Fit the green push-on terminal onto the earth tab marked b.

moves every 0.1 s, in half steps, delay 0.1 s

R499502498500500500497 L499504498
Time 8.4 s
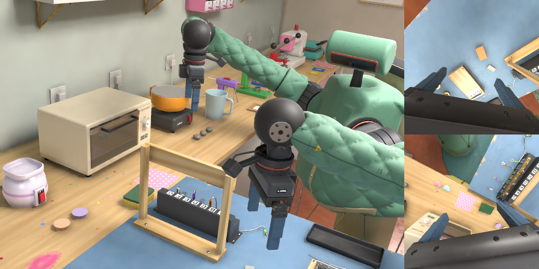C524 R498615563500600500519500402110e502582686 L537623416500600500481500598110e655610409

R507506491500498500500
R516512480500494500489
R531520463500490500500
R541526447499488502491
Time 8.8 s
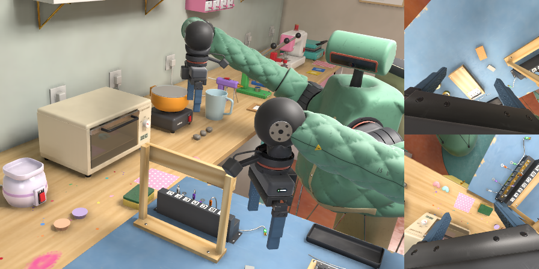C524 R500616561500600500522500402099e502582684 L537622416500600500481500598110e655610409

R551534435499484502500e492502454 L499506496
R559540429498480501490e492502446
R562542426498478501500e493504442 L499504498
R563542428498478501489e492510438
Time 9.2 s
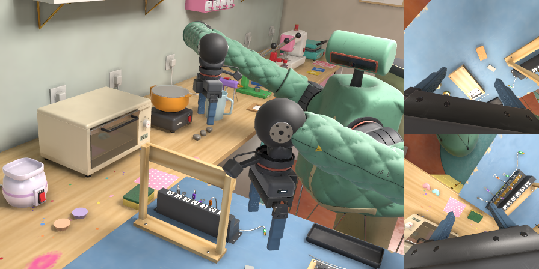C524 R511623548499600499534499406080e500583673 L537623415500600500481500598110e655610408

R565542429498476501500e493512434
R565542431498476501489e494514432
R565544431498476501500e497512429
R565546429498474501487e499512427
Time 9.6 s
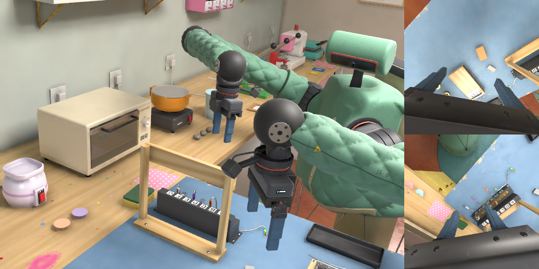C524 R524631534498600497549499413058e498585658 L536623415500600500481500598110e655610409

R563550428498472501500
R563552428497470503485
R563554430495470503500
R562556432495468503485
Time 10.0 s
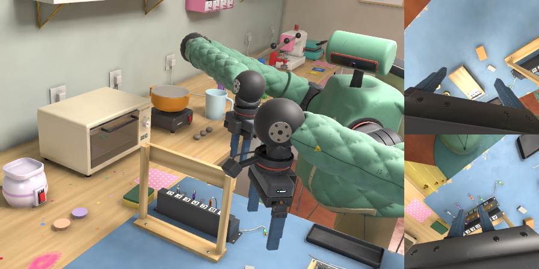C524 R537641519497600495565498424030e498589642 L536623415500600500481500598110e655610409

R559560435498466501500
R556562439497464503500e506530431
R553566444495462503500e509528436
R547564451495462503500e507532444
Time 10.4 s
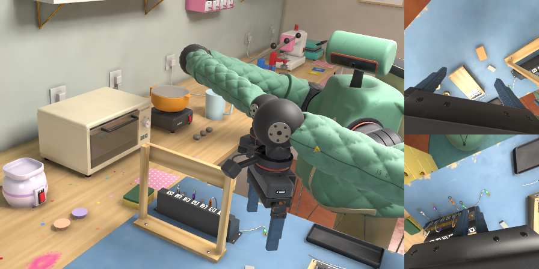C524 R548653506497600492582498442015e499596626 L536623415500600500481500598110e655610409

R540564459497464503500
R532562465497464503500
R526560474495466503500
R519554482495468503500
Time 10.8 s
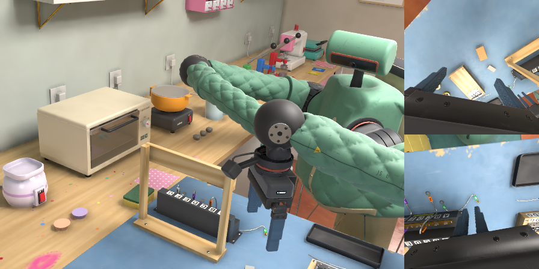C524 R556666498497599490594499466015e500604616 L536623415500600500481500598110e655610409

R513542491497474503500 L501500502
R507534496498478501500
R505526497498484501500
R502520501498490501500
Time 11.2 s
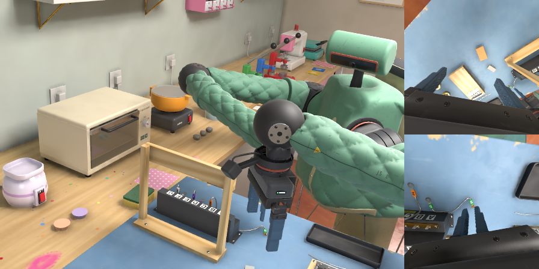C524 R558674496498599487599500483015e499610613 L536623415500600500481500598110e655610409

R502512501500494500500
R501506502500496500500
R502504501
hold
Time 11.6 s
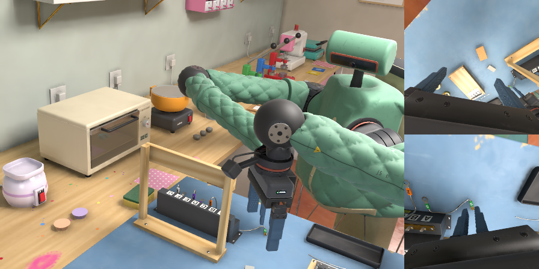C524 R558677495498599486599500488015e499613612 L536623415500600500481500598110e655610409

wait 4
R501500502
hold
hold
R503502503
R503508503
R503516503
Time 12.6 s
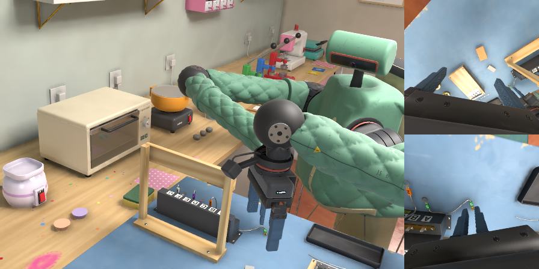C524 R558677496498599486599500488015e499613613 L536623415500600500481500598110e655610409

R503526503
R501530502
R501524502
R502516501
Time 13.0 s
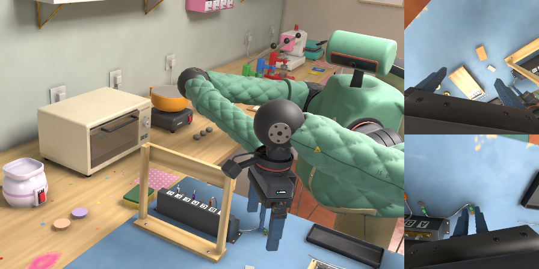C524 R558681496498599486599500488015e499615612 L536623415500600500481500598110e655610409

R502512501
R502510501
hold
R501506502500498500485
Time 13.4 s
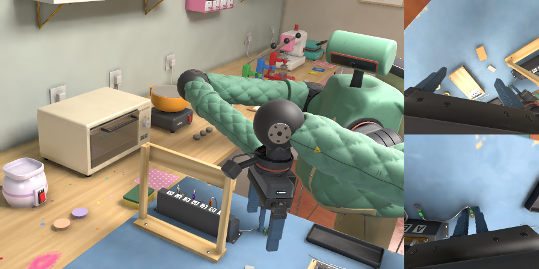C524 R558683496498599486599500488015e498616612 L536623415500600500481500598110e655610409

hold
R501506502500500500500
hold
hold
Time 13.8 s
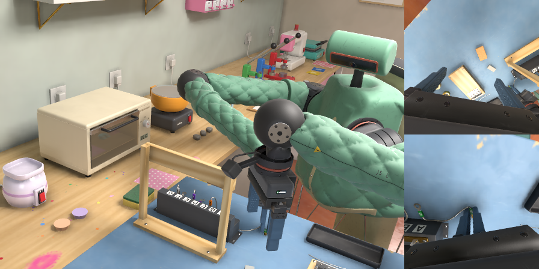C524 R558683496498599486599500488007e498616612 L536623415500600500481500598110e655610409

hold
R502502501
R502496501
R502486501
R502478501
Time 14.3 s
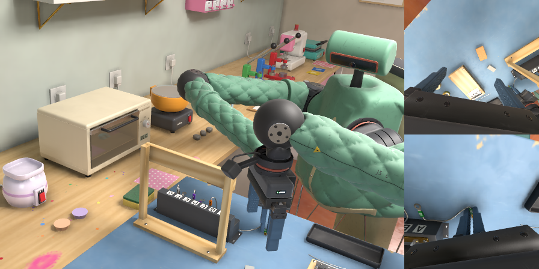C524 R558683496498599486599500488007e498616612 L536623415500600500481500598110e655610409

R502476501
R502480501
R501488502
hold
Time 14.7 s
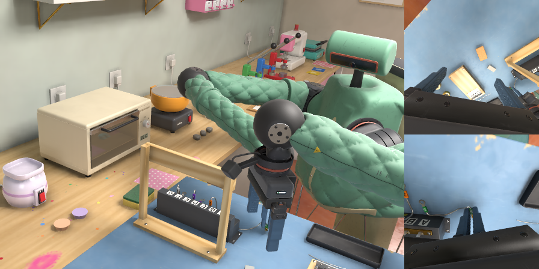C524 R558679496498599486599500488007e499614613 L536623415500600500481500598110e655610409

hold
R500500500
hold
hold
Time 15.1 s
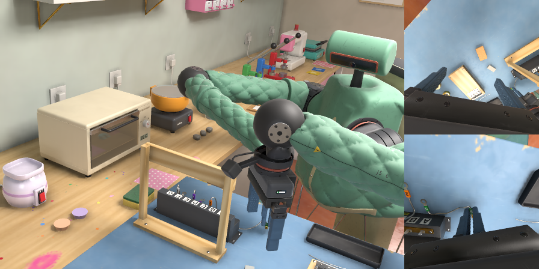C524 R558678496498599486599500488007e499614613 L536623415500600500481500598110e655610409

R502500501500506494500
R504496501499512487500
R504492501498518479500
R504488501497522474500
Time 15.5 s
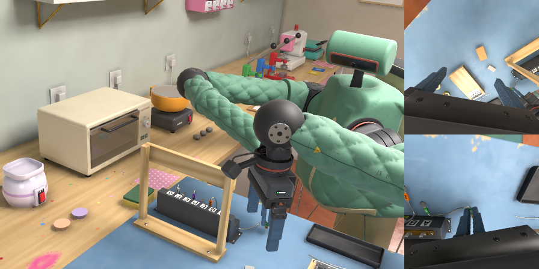C524 R558677496504599486598494483007e498615614 L536623415500600500481500598110e655610409

R501488504500526471500
R499488504500526471500
R499488502500526471500
R497488503502526471500
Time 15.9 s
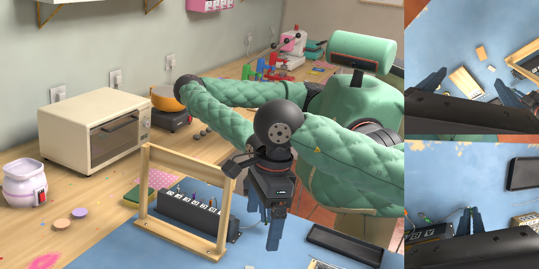C524 R558674496520596482590475466007e495623619 L536623415500600500481500598110e655610409

R495488503502528471500e491526526
R495488503502528471500
R495490505504528472500
R493488504504526470500
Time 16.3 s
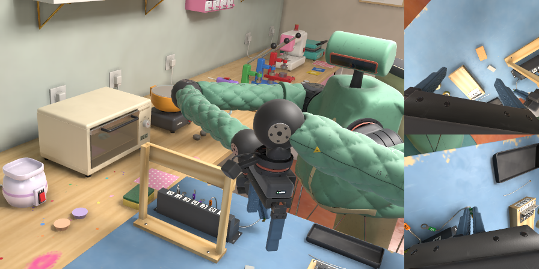C524 R557672497536591478575458449007e493629625 L536623415500600500481500598110e655610409

R491488504504528470500
R488490505505528472500
R491492504505528472500
R491490504505526472500
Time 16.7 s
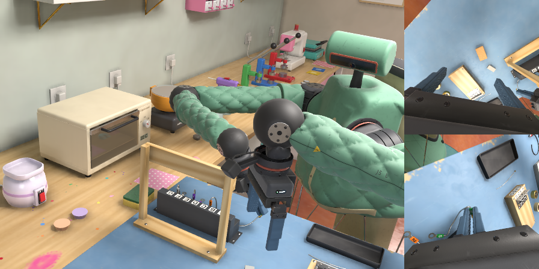C524 R555669498549583473554447434007e491637631 L536623415500600500481500598110e655610409

R486490505505528472500
R486490505505528472500
R484492504505528472500
R485492502505526472500e495520532
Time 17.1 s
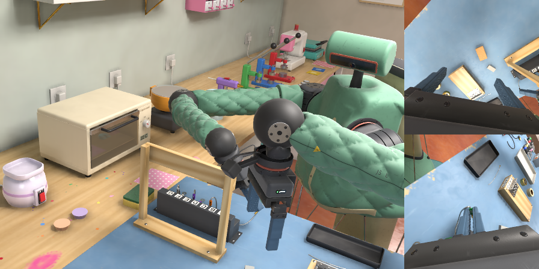C524 R552667499558574465528442424007e490644638 L536623415500600500481500598110e655610409

R485492502505528472500e497520534
R483492502507528473500
R485490502507528473500
R483496502505528472500
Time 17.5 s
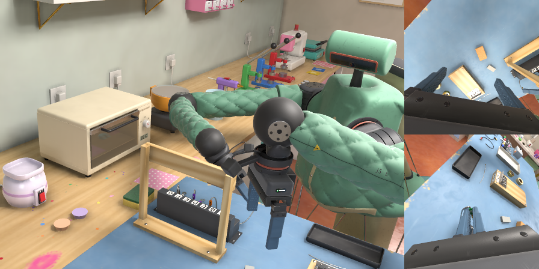C524 R548665500564563456501442418007e490649644 L536622416500600500481500598110e655610409

R481494503505528472500
R481494503505528472500
R481492501505530474500
R482494499505530474500
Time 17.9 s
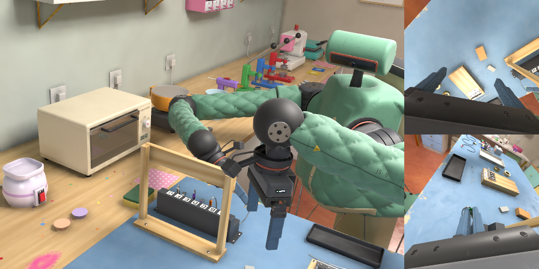C524 R543663501565551444470449419007e490655653 L536623416500600500481500598110e655610409

R481496501505530474500e499502535
R479496500505528474500
R479496500505530474500
R479496500505530474500
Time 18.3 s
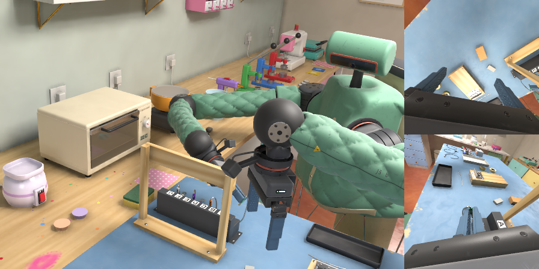C524 R539662501561543434449458425007e489656659 L536623416500600500481500598110e655610409

R481498501503530476500
R477498500503532476500
R482498499503532476500
R480498499502532478500
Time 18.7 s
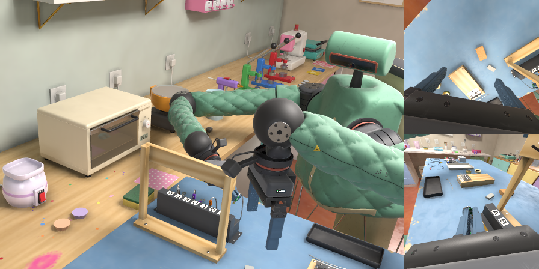C524 R535661501552535422427471438007e489655666 L536623416500600500481500598110e655610409

R482498499500534477500
R482500499500532479500e496418530
R484500500500530484500e497396520
R486500498501526488500
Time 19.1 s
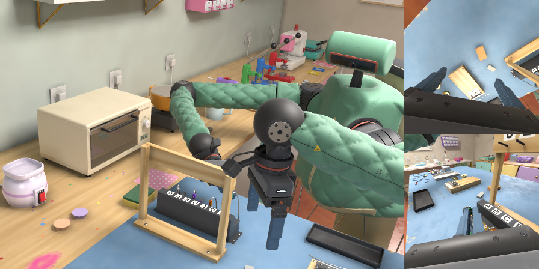C524 R531660501538527412411484457007e489645672 L536623416500600500481500598110e655610409

R490502497499522489500
R492502498499520489500
R492502500501520490500
R492502500500520492500e529342462
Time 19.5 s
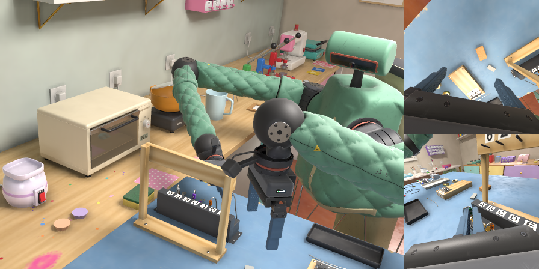C524 R529660501526524406405492471007e490620671 L536623416500600500481500598110e655610409

R490502497500522494500e531372461
R489506495498528491500e541368449
R487506494499534489500
R487506494497538489500
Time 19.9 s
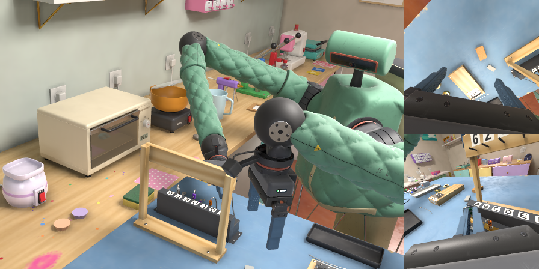C524 R527660501511521403401498488007e496592662 L537623416500600500481500598110e655610409

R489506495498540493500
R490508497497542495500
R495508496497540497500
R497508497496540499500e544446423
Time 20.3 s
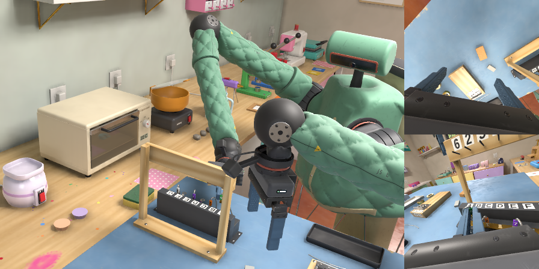C524 R524661501485519403401503516007e505572647 L537623415500600500481500598110e655610409

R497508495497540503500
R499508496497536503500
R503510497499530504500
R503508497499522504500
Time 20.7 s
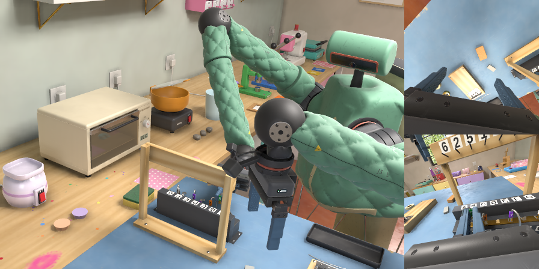C524 R523662501460516410409502541007e513564631 L537623415500600500481500598110e655610409

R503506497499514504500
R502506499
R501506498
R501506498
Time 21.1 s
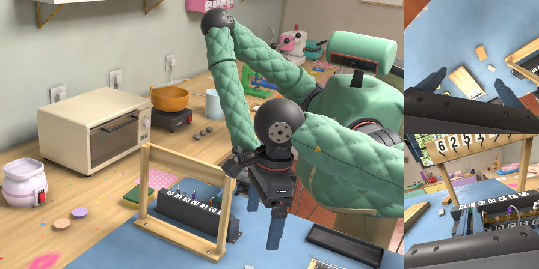C524 R523663501452515413412500548007e515563625 L536623415500600500481500598110e655610409

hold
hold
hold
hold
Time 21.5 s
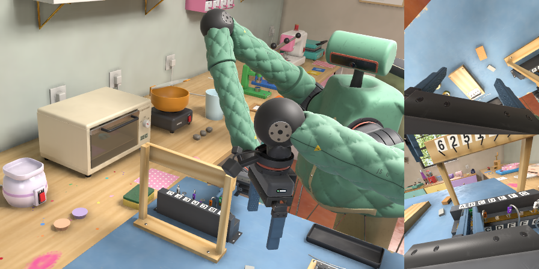C524 R524663501453515413412501548007e515564625 L537623416500600500481500598110e655610409

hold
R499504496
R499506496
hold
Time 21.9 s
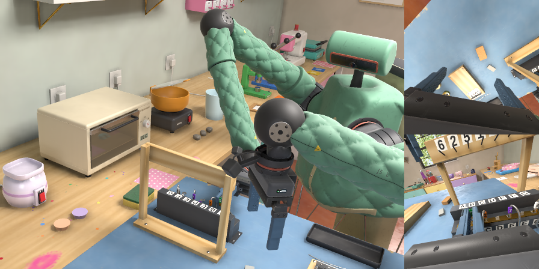C524 R523663500453515413412501548007e515564624 L537623416500600500481500598110e655610409

hold
R501502498
hold
hold
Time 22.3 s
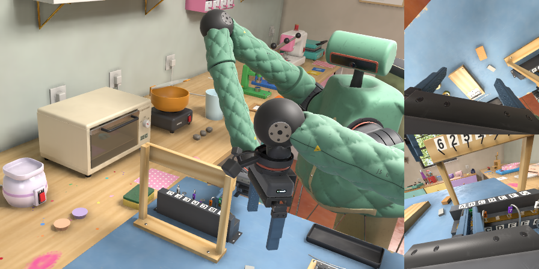C524 R523664500453515413412501548007e515564624 L536623416500600500481500598110e655610409

R501504496
R499506496499502502500
R497510495
R497510495499502502500
R499510496
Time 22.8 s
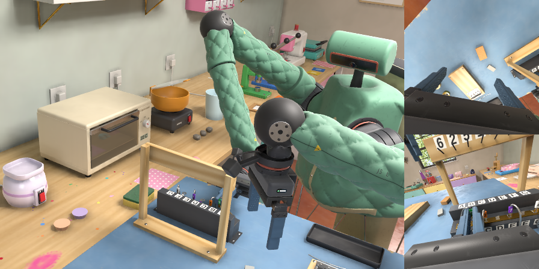C524 R523665500452514414413500549007e515565623 L537623416500600500481500598110e655610409

R501510498499500502500
R501510498
R501508498
R501508498e503496497
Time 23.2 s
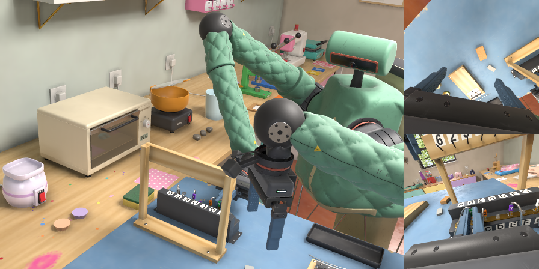C524 R523666500451514414413499549007e514566622 L536623416500600500481500598110e655610409

R501510498e503498497
R501514498e501500496
R501516498501500498500e498504499
R499518498498500491500e489512509
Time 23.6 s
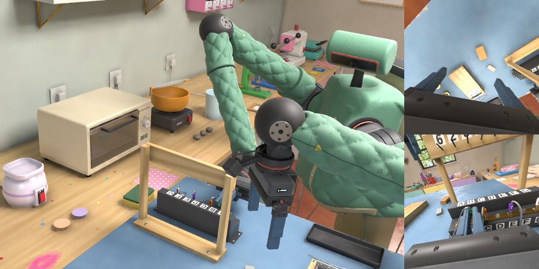C524 R523666500451512414413499549007e514567621 L537622416500600500481500598110e655610409

R496518499495500482500e479524525
R498518499497500487500e487514517
R501518498507500504500
R504518495516500519500
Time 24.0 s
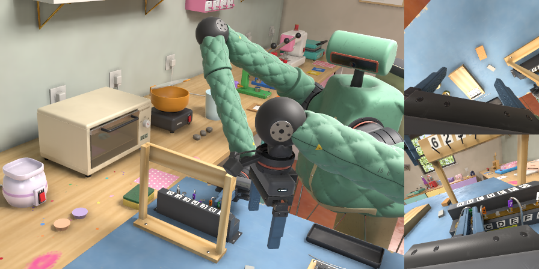C524 R523667500452511413413506549007e511571623 L537622416500600500481500598110e655610409

R504518495519500522500
R501518496512498509500
R499518498501498490500
R496518499492498477500
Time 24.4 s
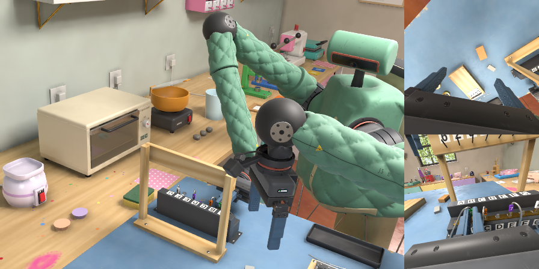C524 R523667499450511414413493549007e516566618 L537623416500600500481500598110e654610409

R496518501491500473500
R496518499498500485500e486510519
R501516496507500504500e513484491
R504516495514500518500e533464472
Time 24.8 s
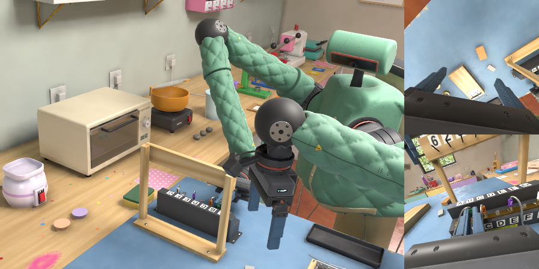C524 R523668500452512413413506549007e510572623 L537622416500600500481500598110e655610409

R504516495517500521500e541460466
R501516496510500509500 L499504498
R499516498500498492500
R498516499496498484500 L496504499
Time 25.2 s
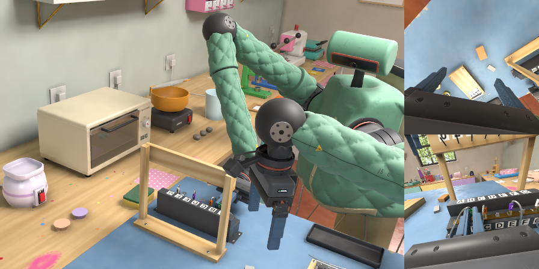C524 R523668499450511414414493550007e516566617 L537623416500600500481500598110e654610409

R498518499
hold
hold
R501518496 L499506496
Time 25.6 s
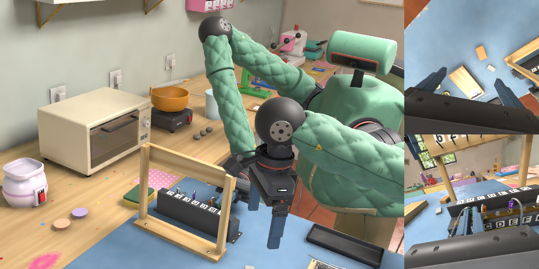C524 R523668500451511413413499549007e513569620 L537622416500600500481500598110e654610409

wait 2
R499516498 L497504497
R499512498503500497500
R501508498
R501504498501500498500
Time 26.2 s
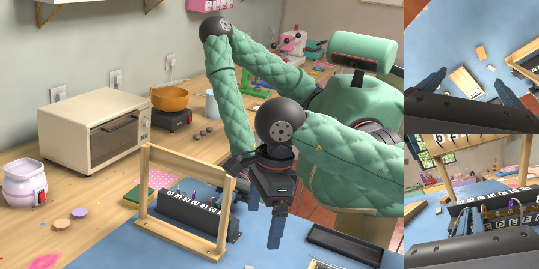C524 R523668500451511414413499549007e513569620 L537622416500600500481500598110e654610409

R501500498
R501498498
hold
R501498498498498501500 L502502501
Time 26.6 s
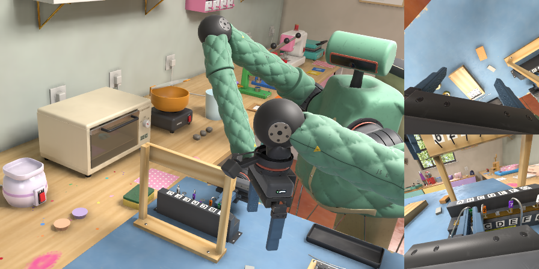C524 R523668500451513414413500550007e513568621 L536623415500600500481500598110e654610409

hold
hold
hold
R501500498
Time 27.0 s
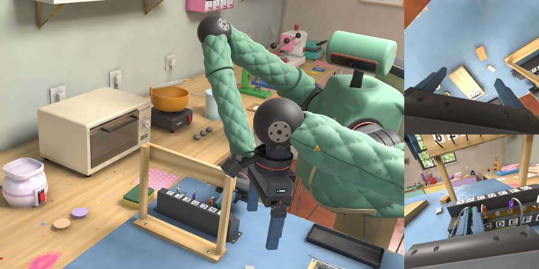C524 R523668500452512413413500549007e513568621 L536623416500600500481500598110e654610409

R501500498498500501510
R501500498498500501509
R501502498500500500500
hold
R502504499
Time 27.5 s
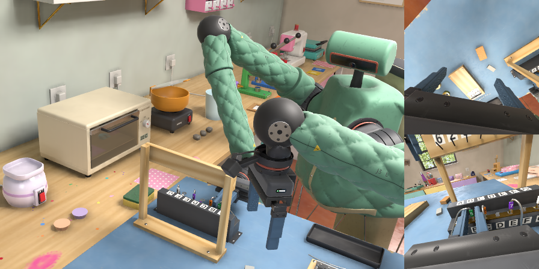C524 R523668500452511413413500549016e513569621 L536623416500600500481500598110e654610409

R507504506
R512502516
R517494530e506480516
R523484537e510470524
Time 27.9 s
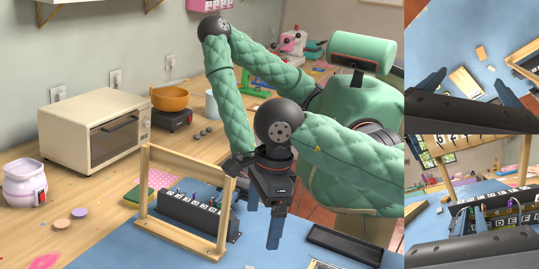C524 R524668501452512413413500549016e513568622 L536623416500600500481500598110e654610409

R526466542e517456536
R525452538
R517448528
R510458515
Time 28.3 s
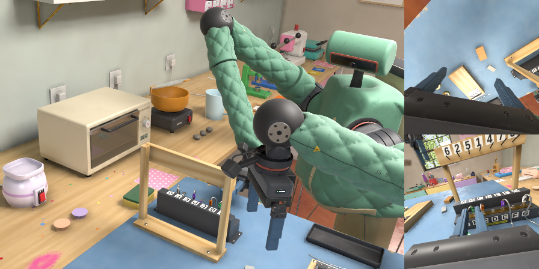C524 R528661509452512413413500549016e515561628 L536623416500600500481500598110e654610409

R503478503
hold
hold
R497506495
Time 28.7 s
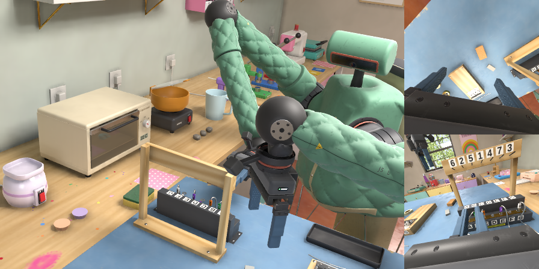C524 R530655512452511413413500549016e517557632 L537622416500600500481500598110e655610409

hold
hold
R495492509501506498500
R488480520500514494500
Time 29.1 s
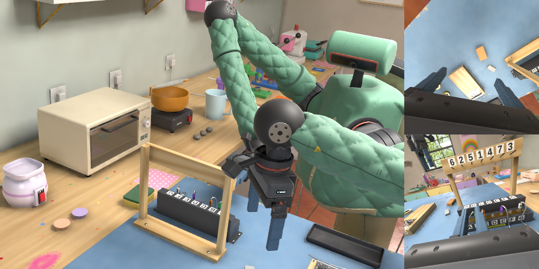C524 R530655511452512413413500549016e517557632 L536623415500600500481500598110e655610409

R482466535499520489500e523460535
R479456548500526485500
R472450563502532484500
R468448572501536482500
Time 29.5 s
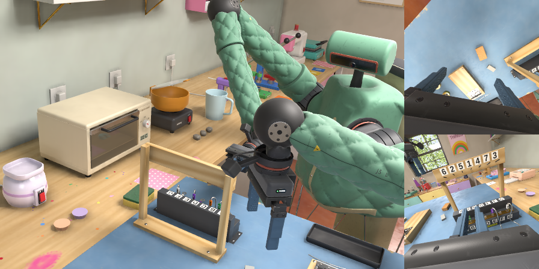C524 R526648520440516422422507562016e523548642 L536622416500600500481500598110e654610409

R466448580501536482500e544442581
R464452586501536482500e547442586
R464454592501536480500e551444595
R464460594501536480500e550454599
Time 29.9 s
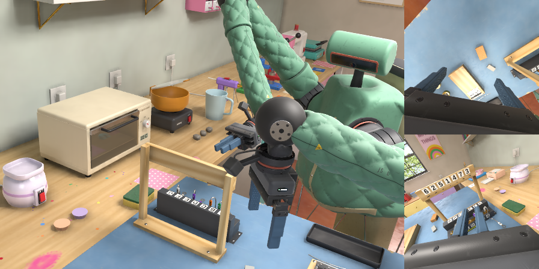C524 R520637535426524437438515577016e529539654 L537622416500600500481500598110e655610409

R462460600503536482500
R466464601503536482500
R468468603501536482500
R468470603501534482500e553478610
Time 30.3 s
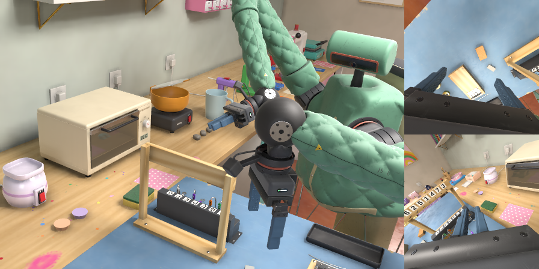C524 R514629556417534457462521590016e538532673 L537622416500600500481500598110e654610409

R466472607503534482500e534502624
R468474609503532482500e519524634
R468482609501532482500e521528628
R470482608500532484500e517538625
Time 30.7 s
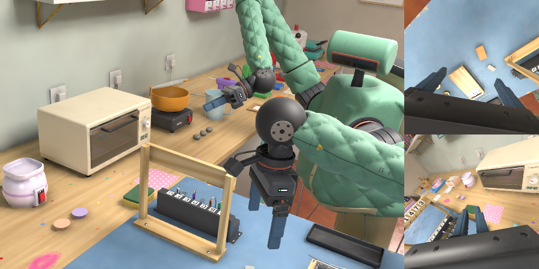C524 R508622578414545476486524596016e544532695 L537622416500600500481500598110e654610409

R472484609502532484500e513550626
R474486611502532484500e522548622
R473488613502532484500e522558622
R477490614502532484500e519568621
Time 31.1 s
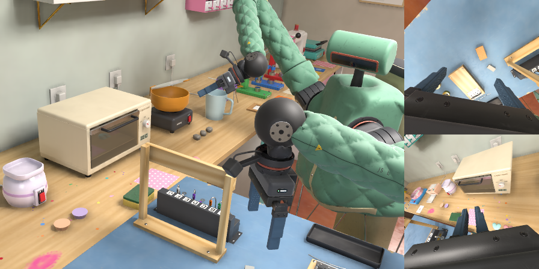C524 R503618601417555495510524597016e546540717 L537622416500600500481500598110e654610408

R477494614502532484500
R477494614502532484500e525570613
R479498615502532484500e522582608
R479502613502530484500e528578601
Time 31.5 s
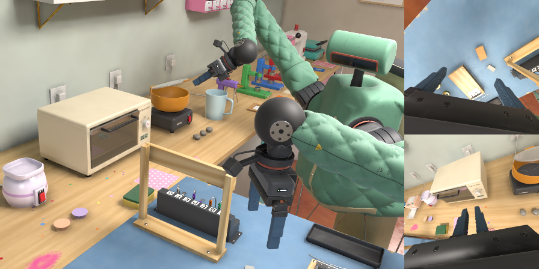C524 R499616625424564512533521592016e549552737 L537622416500600500481500598110e654610408

R481502615502532484500e543566593
R484502612502532486500e549558586
R487506615502532484500e549564584
R488510611502530484500e547564579
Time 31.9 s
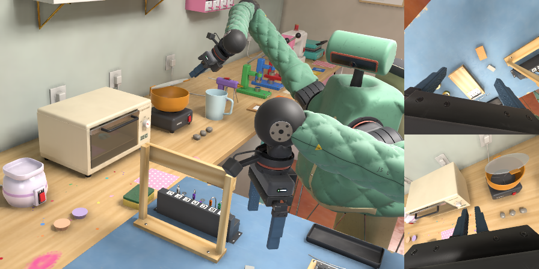C524 R496616648436572527554516583016e555565753 L537623416500600500481500598110e654611408

R489514615502532484500e548568575
R490516611502532484500e547570571
R493516602502530484500e543570564
R495516588504526487500e538562556
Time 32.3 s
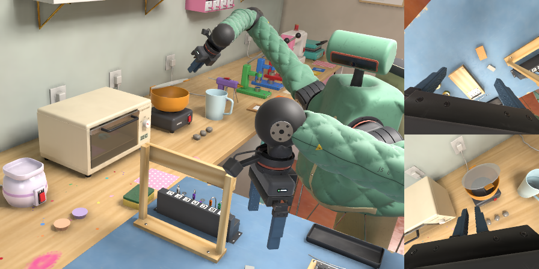C524 R495618672452578539571509570016e562576765 L537622416500600500481500598110e654610408

R495514569503520490500e533554544
R498514553502516492500
R498510537502512494500
R497508526501508496500
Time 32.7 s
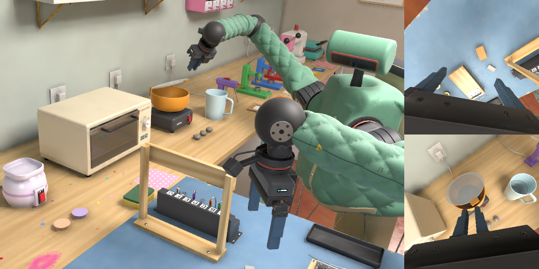C524 R495620687465581546581502558016e567584772 L537622416500600500481500598110e654611408

R498506514501506498500
R498504506
R498502501
R498502499502500499500
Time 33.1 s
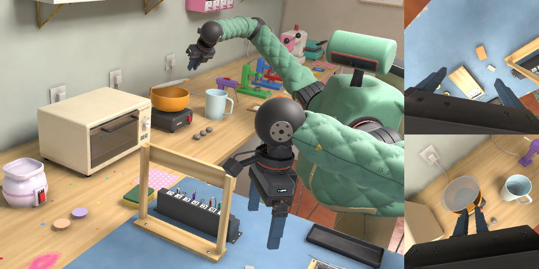C524 R495621691468582548584501554016e568587773 L537622416500600500481500598110e654611408

hold
hold
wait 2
R497502495
R495502495
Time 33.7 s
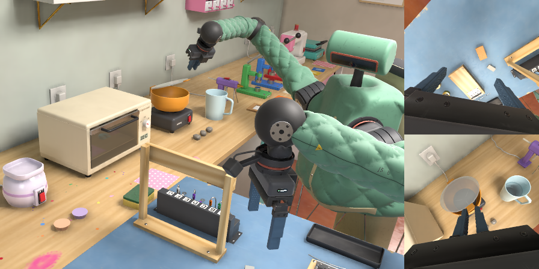C524 R495621692469582548584500554016e568587773 L537622416500600500481500598110e654611408

hold
hold
hold
R488508505
R476514512
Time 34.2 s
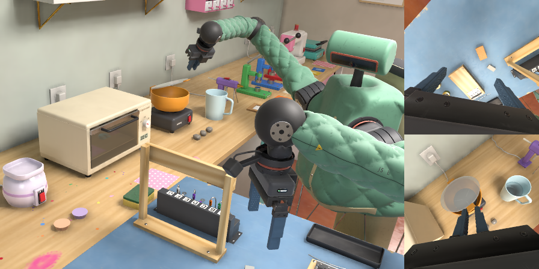C524 R494621691469582548584500554016e567586773 L537622416500600500481500598110e654611408

R464524519
R456528523
R456536523e502556523
R462540519
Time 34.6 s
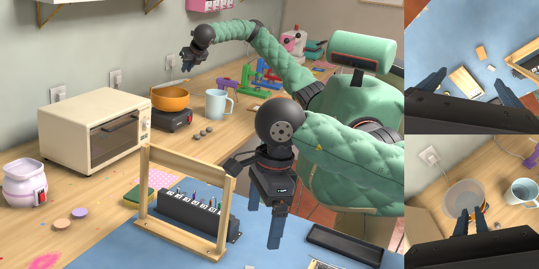C524 R486626697469582548584500554016e566592775 L537622416500600500481500598110e654611408

R474542512
R489540501
R502538494
R507538491
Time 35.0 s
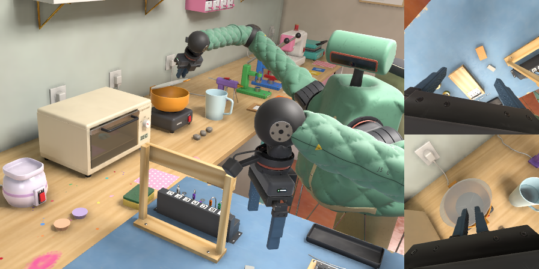C524 R483634698469582548584500554016e565596775 L537622416500600500481500598110e654611408

R509538490
R508536492
R506536493
R504534493e516522517
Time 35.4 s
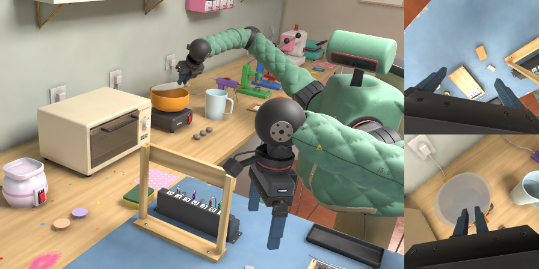C524 R485641697469582548584500555016e564599776 L537622416500600500481500598110e654611408

R504532495e517520515
R502528494
R501526496
R499522496
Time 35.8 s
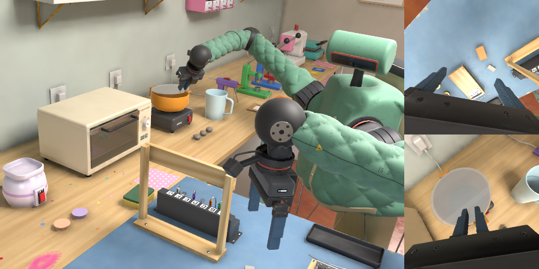C524 R486647697469582548584500554016e564600776 L537622416500600500481500598110e654611408

R499518498
R499514498
hold
R499504498
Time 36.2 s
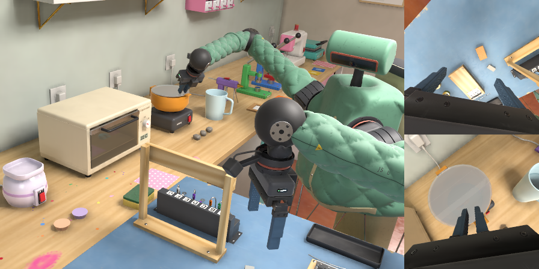C524 R486650697469582548584500554016e563601776 L537622416500600500481500598110e654611408

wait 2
R499506498
R499510498
R499510498
R499508498
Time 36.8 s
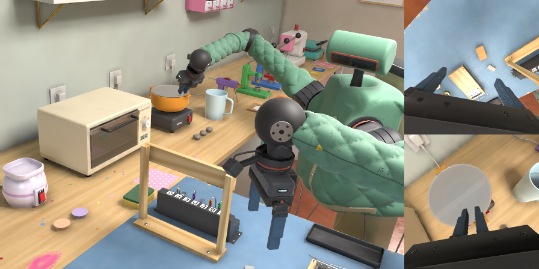C524 R486650697469582548584500554016e563601777 L537622416500600500481500598110e654611408

hold
hold
R499492496
R498472493
R499448487e517490507
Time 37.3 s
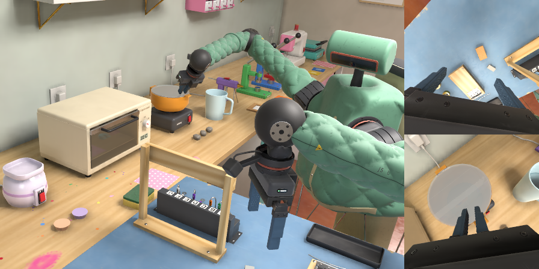C524 R486649696469582548584500554016e563601776 L537623416500600500481500598110e654611408

R501430480e514478502
R504426470e509470496
R506428464500500500500e505468491
R505444466
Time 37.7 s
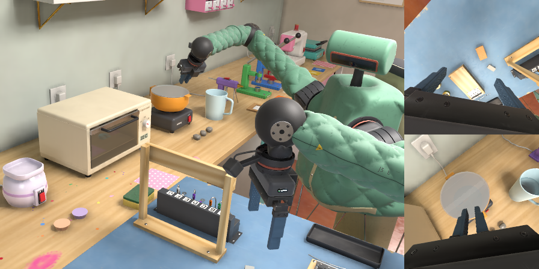C524 R487635692469582548584500555016e562595774 L537622416500600500481500598110e654611408

R502456469
R500474477
R500484485
R500494492
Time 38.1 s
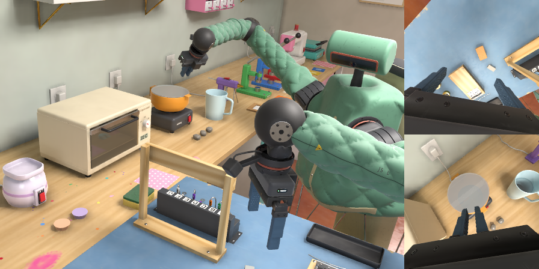C524 R488627687469582548584500554016e560588770 L537622416500600500481500598110e654611408

hold
hold
hold
hold
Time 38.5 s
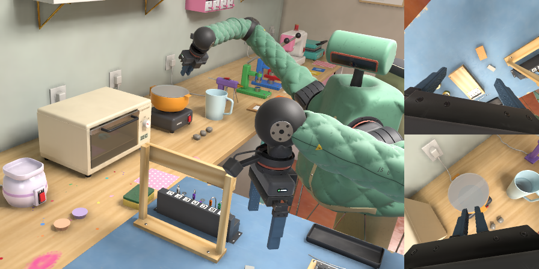C524 R488626687469582548584500554016e560587769 L537622416500600500481500598110e654611408

hold
hold
hold
hold
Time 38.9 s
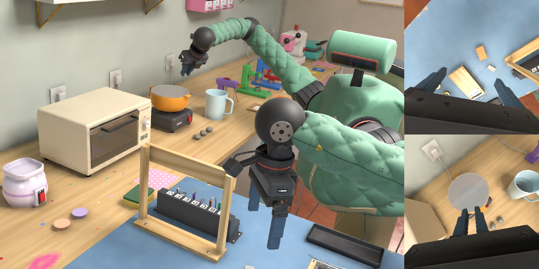C524 R488626687469582548584500555016e560587769 L537622416500600500481500598110e654611408

hold
hold
hold
hold
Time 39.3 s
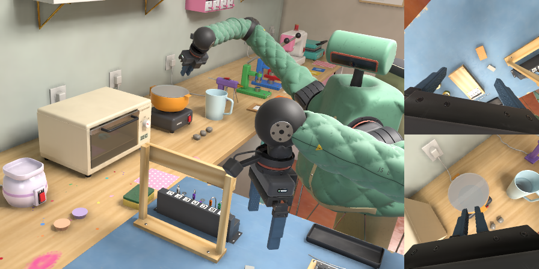C524 R488626687469582548584500555016e560587769 L537622416500600500481500598110e654611408

done
